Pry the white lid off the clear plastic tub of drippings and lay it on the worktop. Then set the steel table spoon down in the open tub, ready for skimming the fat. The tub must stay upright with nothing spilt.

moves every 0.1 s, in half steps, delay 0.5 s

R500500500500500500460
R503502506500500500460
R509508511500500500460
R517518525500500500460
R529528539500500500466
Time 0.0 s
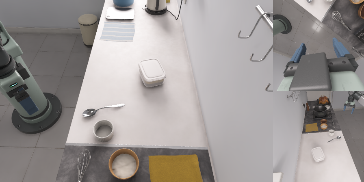C551 R417620338500600500569500428094e402572356

R540540559
R550550574
R555554581503502500500
R553552583504506499500
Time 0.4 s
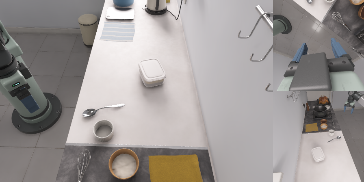C551 R419622341500600500569500428075e404574358

R550546580508510497500
R548542577514516497500
R540536565520522494500
R536530558524526493500
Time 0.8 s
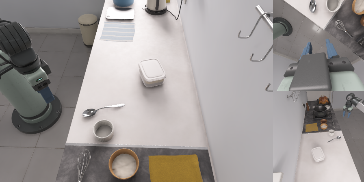C551 R428631355500600500569500427050e412583371

R527524549527528493500
R529522548527528493500
R529520545527530493500
R530520546527530493500
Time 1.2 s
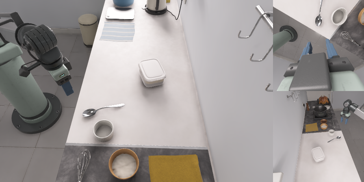C551 R438640371503600509560506420050e419591381

R529520545527530493500
R529518545527530493500
R530520543527530493500
R530520543527530493500
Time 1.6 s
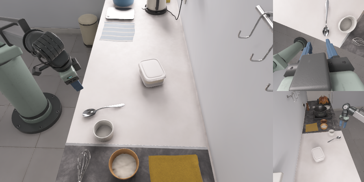C551 R444645381512596526543518412050e420598382

R532518542527530493500
R532516542527530493500
R533518543527530493500
R532520542527530493500
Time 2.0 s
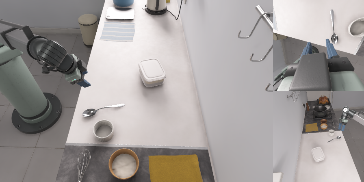C551 R451649390524589540525534409050e419605383

R533518541527528493500
R533516541527530493500
R533518538527530493500
R533518538527530493500
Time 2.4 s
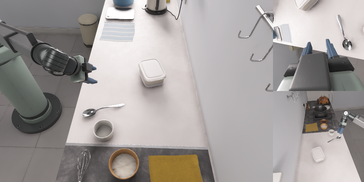C551 R457653399538578549507550414050e418614387

R534516536525530491500
R534516536525530491500
R534516536527530493500
R536516535527530493500
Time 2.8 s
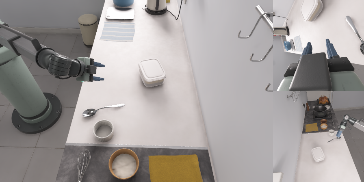C551 R464657408553566553493566425050e416624393

R537518533527530493500
R536518532527530493500
R536516532527530493500
R537518531527530493500
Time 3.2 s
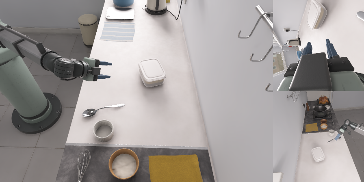C551 R472660415568552551482580442050e414635401

R539518529524530493500
R539518529524528493500
R540520528523526494500
R537520525518522496500
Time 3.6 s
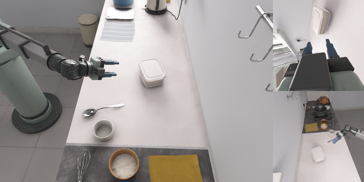C551 R480663422581539544477590463050e413645412

R531514522513516496500
R521510515508510497500
R513506510
hold
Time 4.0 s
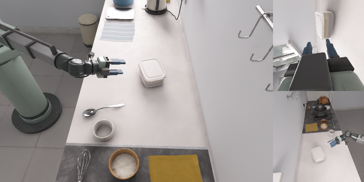C551 R488668428590528533476596485050e415654423

R501502499500500500500
hold
R500500500
hold
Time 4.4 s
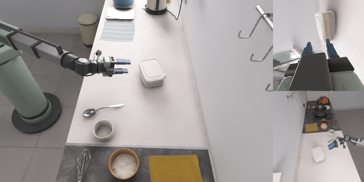C551 R493670432593524527477597493050e418658429

R500500500500500500472
R507508501
R516518504
R530532507
R538538509
R547536512
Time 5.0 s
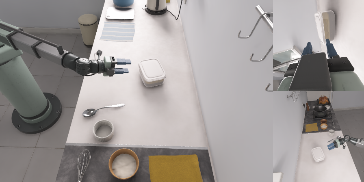C551 R493670432593524527477597493050e418658429

R548528514500502500500
R543516511
R533510510
R521504507
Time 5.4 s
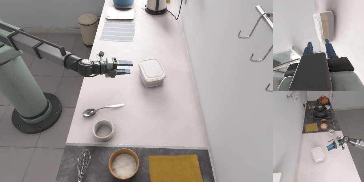C551 R497675432593524527477597493035e423663430

R513502504
hold
hold
R501500501
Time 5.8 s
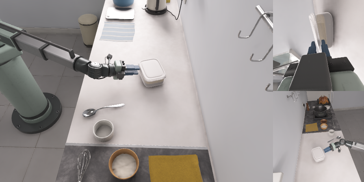C551 R506680435593524526477597493022e432667432

R506500503
R514500505500504500500
R531500511500508500500
R545500516500510500500
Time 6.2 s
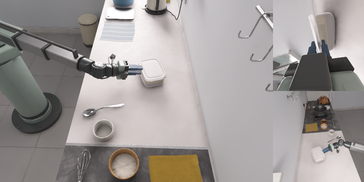C551 R509680435593524526477597493022e433667432

R557500519500512500500
R564498520500514500500
R568498519500516500500
R570498518500516500500
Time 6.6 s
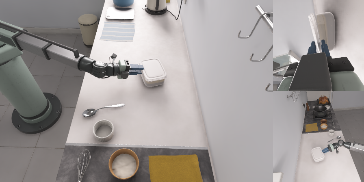C551 R512680437594524524477597494022e436667435

R570498518500516500500
R568496513500516500500
R568496513500516500500
R564496509500514500500
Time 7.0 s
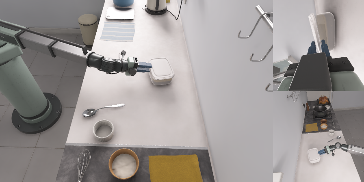C551 R525680440596524515476597496022e447667442

R557498508500512500500
R551500502500510500500
R537500502
R527500501
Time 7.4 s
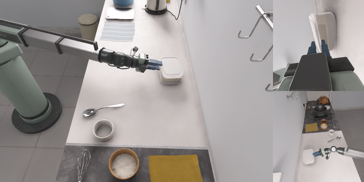C551 R539679443597524503476597499021e460666450

R521500498
R521500498
R518500498
R514500500
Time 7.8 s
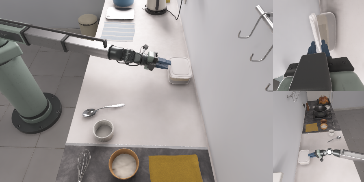C551 R549679444597525497475597501022e470666454

R511500500
R508500500
hold
hold
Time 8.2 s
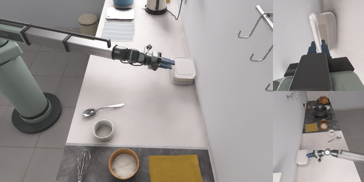C551 R554679444597525497475597501022e474666454

R508500500501492499500
R508500500504486499500
R508498500507486499500
R507498501511492497500
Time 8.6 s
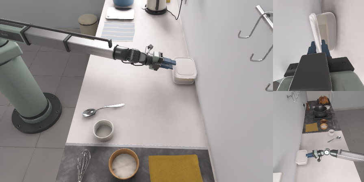C551 R554679444597525497475597501022e475666454

R507498501514496497500
R508500500517498497500
R508500500520498497500
R508500500521498498500
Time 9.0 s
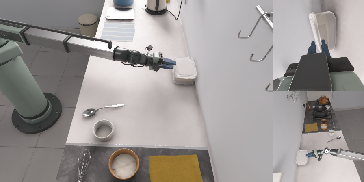C551 R554679444597525504475597502022e475665450

R508500500520500500500
R508502500517500500500
R508502500510500498500
hold
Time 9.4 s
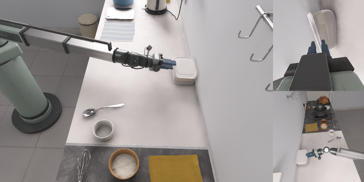C551 R554679444597523508476596512022e475666448

R509502503501498499500
hold
hold
R504502501500504500500
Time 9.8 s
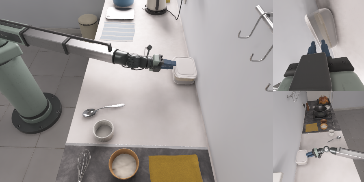C551 R554678443597522511476594523022e475667446

R499500501496508501500
R499494504482510502500
R499486504469512503500
R501482504467508502500
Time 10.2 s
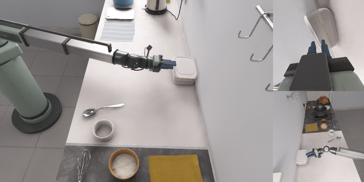C551 R554678443597521511477594523022e475667446

R501478504470504502500
R503482500482500502500
R507486501
R514496497
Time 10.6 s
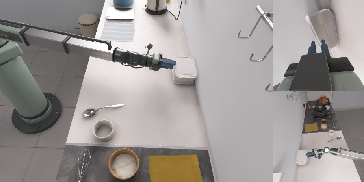C551 R554677444597524502476596514022e475664451

R520498500
R521502498
R518502501
hold
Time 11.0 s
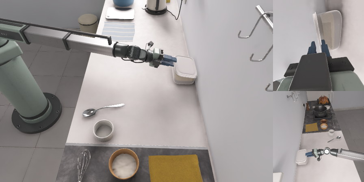C551 R555673444597525497475597501022e476661454

hold
hold
R500500500499500499492
hold
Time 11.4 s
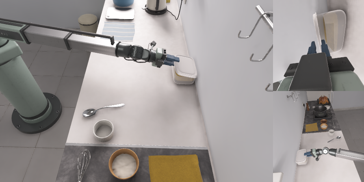C551 R559674444597525497475597501022e480661454

hold
R500498500
R500498500501500501494
R500500500501500501495
R500500500500500500497
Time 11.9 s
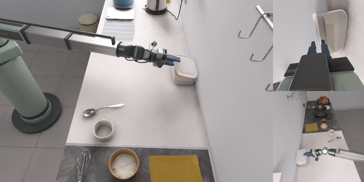C551 R559674444597524497476597500022e480661454

hold
R500500500500500500497
R500500500500500500497
R497502500500500500497
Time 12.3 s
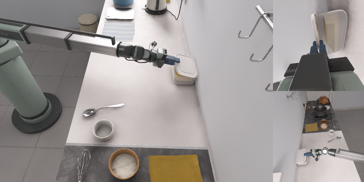C551 R559673444597525497475597501010e480660454

R494502500500500500497
R483504500500500500497
R470504499500500500497
R456504499500498500497
R446502498500494500500
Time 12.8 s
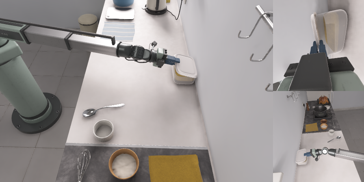C551 R559673444597524497476597501009e480661454

R439502496501490501500
R433502494500486503500
R433500494499484501500
R433500491499486501500
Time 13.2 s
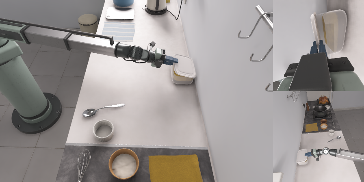C551 R555674444597524497476597501009e474662454

R433500488501486501500
R435500487501486501500
R435500484500486500500
R436502485499484501500
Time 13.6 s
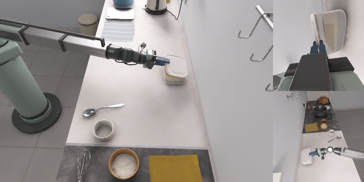C551 R542674444597524505476597499009e461662449

R440500481500486500500
R449498484501488499500
R460490486501492493500
R476482490503494486500
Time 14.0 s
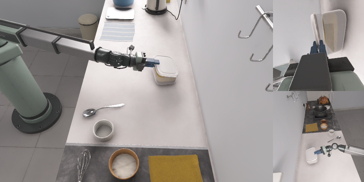C551 R528674441596524515476597497009e449662442

R489480497505496483500
R496484499504500484500
R499488499503500489500
hold
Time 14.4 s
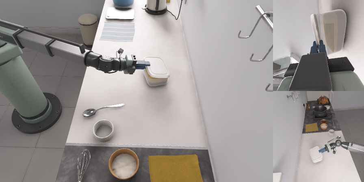C551 R517674438594523524478597495009e439662435

R501498499501500499500
R500500500500500500497
R500500500
hold
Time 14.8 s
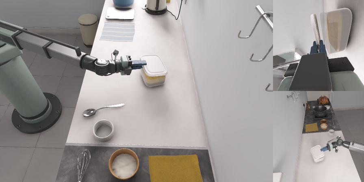C551 R514670437596512526489599497009e437665433

hold
hold
hold
R487500496
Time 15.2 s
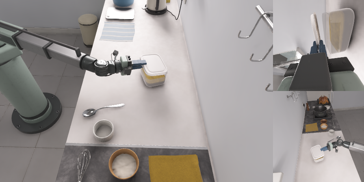C551 R514670437596511527490599497009e437665433

R472500492
R443500484
R422500480
R408498474
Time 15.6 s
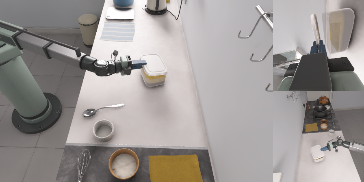C551 R514670437596511527490599497009e437665433

R406500473
R406506473
R408514474499500504500
R419528477497500511500
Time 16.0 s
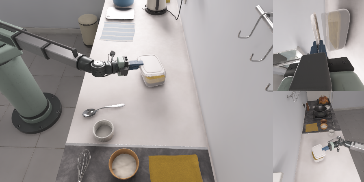C551 R506670434596511527490599497009e427665431

R430542480495500517497
R447556485495500520497
R463558489495500520497
R480548495496500516500
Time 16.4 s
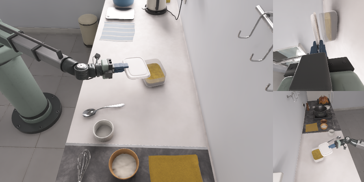C551 R486671429596511527490599497009e408665427

R490536496497500511500
R496524499499500507500
R499514499499500504500
R500506500
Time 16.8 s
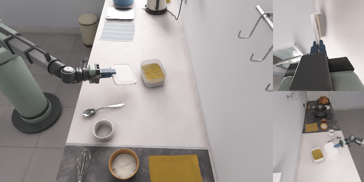C551 R473680426594523526478597494009e398668425

R500502500
hold
hold
R500502500499500504521
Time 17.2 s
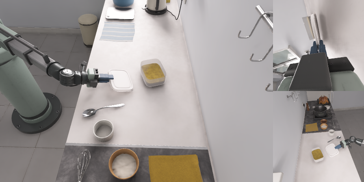C551 R471687425592530526471595492009e398670425

R499506499497500509500
R499510499496500513500
R496512499496500516500
R497510500495500517500
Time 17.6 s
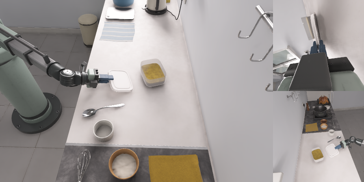C551 R471687425592530526471595492009e398670425

R497510500496500518500
R493508499495500517500
R487504496496500516500
R483502495496500513500
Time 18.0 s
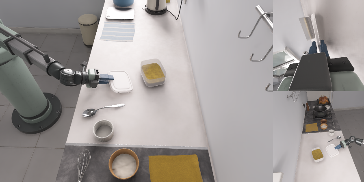C551 R470688425589537525464593490025e399668425

R480502495497500511500
R473498493495498514500
R469492492490492516500
R474480492485482516500
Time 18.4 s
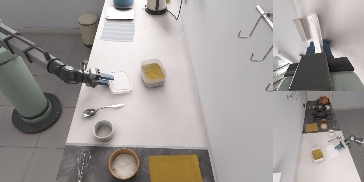C551 R469690424584549524453587487030e400663425

R483470492482474513500
R487466490480470512500
R490464487480468512500
R493466485480466512500
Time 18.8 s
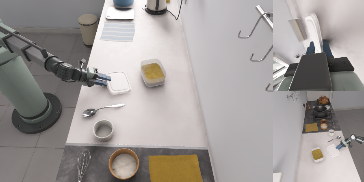C551 R463690423578558523445582482030e398658424

R494464480480466512500
R494468477479466510500
R497470475479468510500
R498474470479468510500
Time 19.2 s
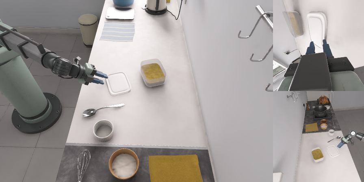C551 R460683421567568529444573460030e402647419

R498476467480468512500
R500478466480466512500
R501480465480466512500
R502484460479466510500
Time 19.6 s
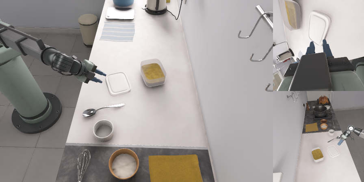C551 R459676416554577533451561437030e409636412

R504486459479468510500
R505488458479468510500
R505490458478466512500
R504494456479466513500
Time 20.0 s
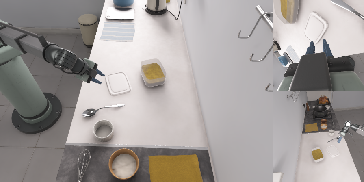C551 R459671409539586533465547419030e417627405

R505496455480466512500
R507500453479468510500
R507502453479468510500
R507506456479468510500
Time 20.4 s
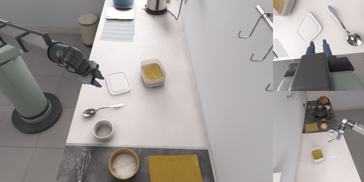C551 R460669401526593527483531407030e426621400

R508510455479466510500
R507516459480468512500
R507522462480470512500
R505524472485478507500
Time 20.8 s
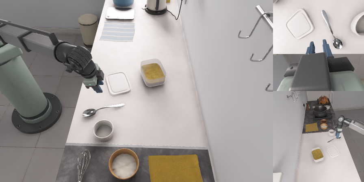C551 R461668391513598517504517401030e434618396

R504522482490484504500
R501514493
R501506499
hold
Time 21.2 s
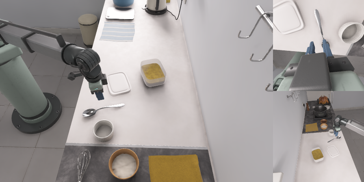C551 R462672382502600505526504403030e441620394

hold
R501510501
R503524503
R506542506
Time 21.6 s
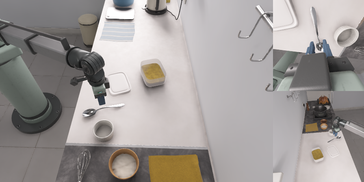C551 R462675380500600501532501405030e443622394

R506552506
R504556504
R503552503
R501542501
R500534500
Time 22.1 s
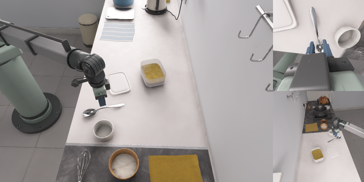C551 R463679380500600501532501405030e443627394

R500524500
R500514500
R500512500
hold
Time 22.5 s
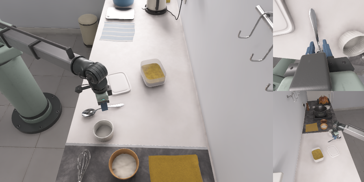C551 R464690381500600501532501405030e444636395

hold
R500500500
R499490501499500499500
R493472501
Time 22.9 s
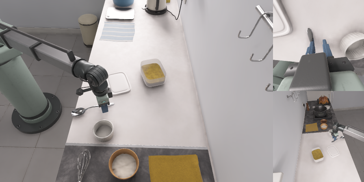C551 R464692381500600501532501405030e444638395

R484458502
R462464502
R445482505
R442506505
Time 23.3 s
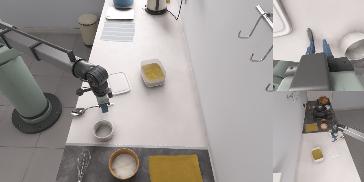C551 R464691381500600501532501405030e444638395

R456526505
R473536502
R489534500
R499524499
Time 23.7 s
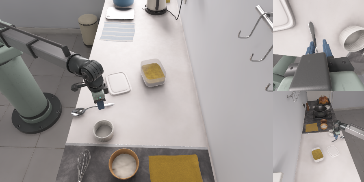C551 R456685382500600500532500405030e437632396

R501518499
R500510500
hold
R500500500
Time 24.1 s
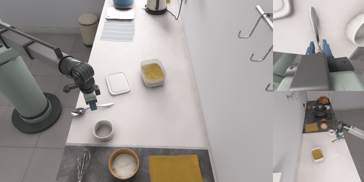C551 R450691382500600500532500405030e431637397

hold
R500500500500500500470
hold
hold
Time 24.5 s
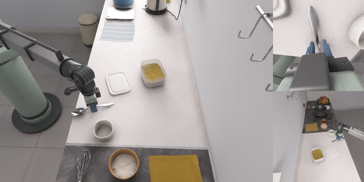C551 R450693382500600500532500405030e430640397

hold
hold
hold
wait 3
R500492500
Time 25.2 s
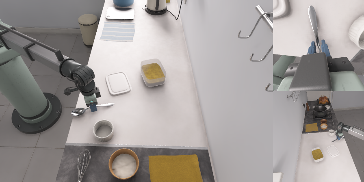C551 R450693382500600500532500405013e431640397

R501482501
R506462503
R513444507500502500500
R527434515499508499500
R543438525499514499500
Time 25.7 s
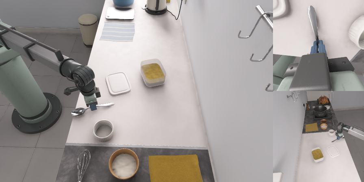C551 R450693382500600500532500405008e431639397

R553450529499524496500
R558458532496532493500
R557470530494536492500
R560474533494536492500
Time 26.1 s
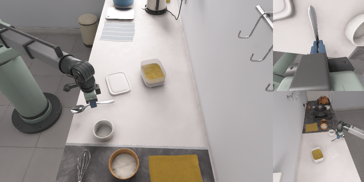C551 R452684383500600500531500405008e433630398

R560478533497538492500
R561478532497538492500
R561480532497536492500
R560482533494538492500
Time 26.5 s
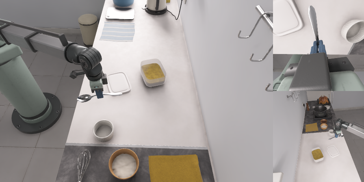C551 R463674389504600497513497401008e442622406

R560486533494538492500
R561486535497538492500
R561486532497538492500
R563488533494538492500
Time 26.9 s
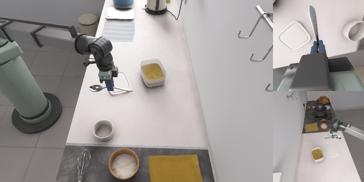C551 R476670396508599493485494401008e452618414

R563490533494538492500
R561490535497536492500
R560492533497538492500
R560492533497538492500
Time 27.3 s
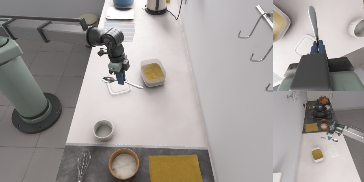C551 R489667403511598487459493409008e462616423

R561494532494538492500
R561494535494538492500
R561498535496538493500
R561498535497538492500
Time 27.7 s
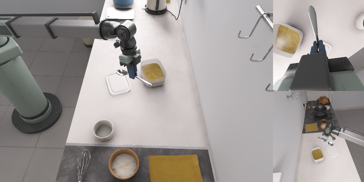C551 R502664410513597480435493424008e474614432

R558502532497536492500
R553506529496532493500
R538508521497524494500
R526508514499518496500
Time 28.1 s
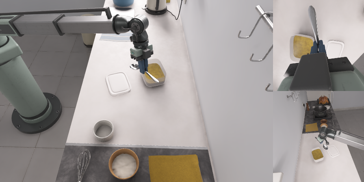C551 R514663417512596473416495445008e487614442

R510504507
hold
R499500499500500500500
hold
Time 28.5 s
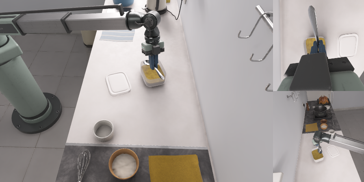C551 R526664423510594468405499468008e498615449

R500502500
R500510503497500500500
R500520506496500499500
R497534509493500499500
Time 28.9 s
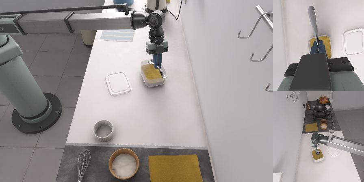C551 R528665424509594467404500473008e500616450

R496544510491500497500
R499544510491500497500
R499536507494500497500
R499530507496500499500
R497528506
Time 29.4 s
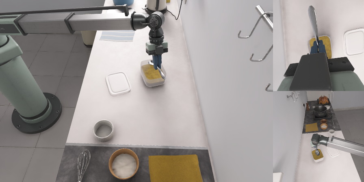C551 R528668425510593465404500473008e499620453

R499524504
R500522503
R500520503
R500520503501500501500
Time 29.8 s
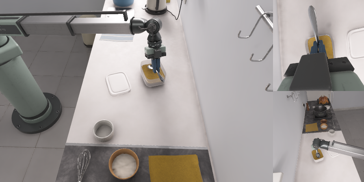C551 R528676427511591461404500473008e498629457

R499514501
R500510500
hold
R500502500
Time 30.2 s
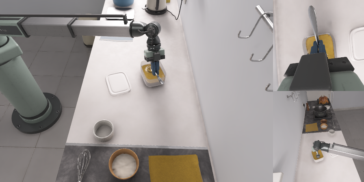C551 R527681427511591460404500473008e497633458

hold
hold
hold
hold
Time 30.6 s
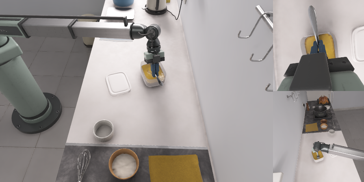C551 R527684428511591460404500473008e498635457

hold
hold
hold
hold
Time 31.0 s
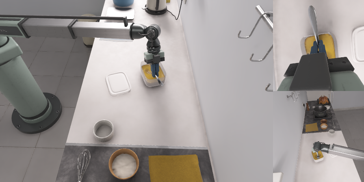C551 R527684428511591460404500473008e498635457

hold
hold
hold
R500502500501500499513
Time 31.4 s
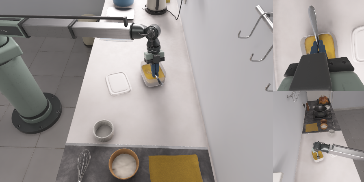C551 R527684428511591460404500473008e498635458

hold
hold
R500502500501500501500
hold
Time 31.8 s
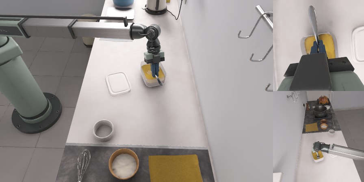C551 R527684428511591460404500473008e498635458

hold
R500498500
R500494503
R499488504
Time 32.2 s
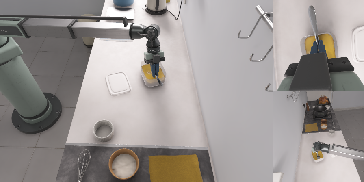C551 R527684428511591461404500473011e497635457

R496476510
R495464514
R497450517
R497440514
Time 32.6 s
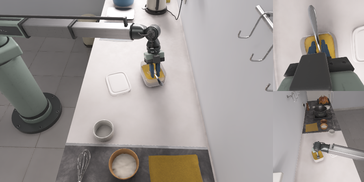C551 R527684428511591461404500473021e498635457

R496428513
R496420510
R497418509
R499424507
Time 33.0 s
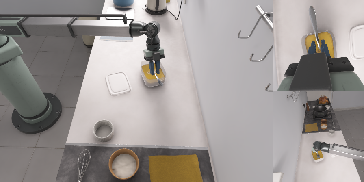C551 R527679430511591461404500473021e497629459

R500440506
R500460503
R499482501
hold
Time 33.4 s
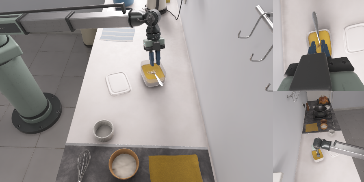C551 R526663432511591461404500473021e496614462

R500498500
hold
hold
hold
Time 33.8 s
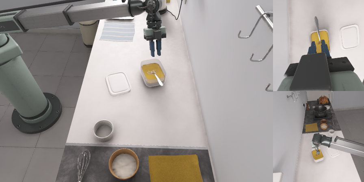C551 R526652434511592461404500473021e496606462

hold
hold
hold
hold
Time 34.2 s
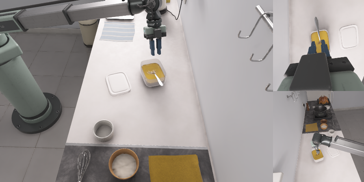C551 R526652434511591461404500473021e496605462

hold
hold
hold
hold
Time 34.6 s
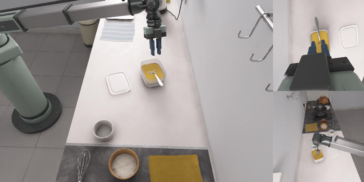C551 R526652434511591461404500473021e496606462

hold
hold
hold
hold
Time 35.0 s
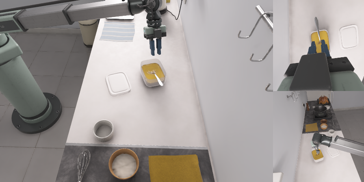C551 R526652434511591461404500473021e496606462

hold
hold
hold
hold
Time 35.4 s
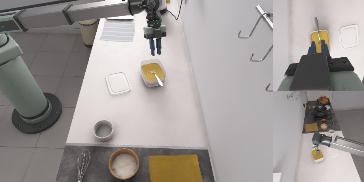C551 R526652434511591461404500473021e496606462

hold
hold
hold
hold
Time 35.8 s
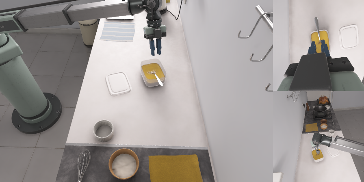C551 R526652434511591461404500473021e496606462

done
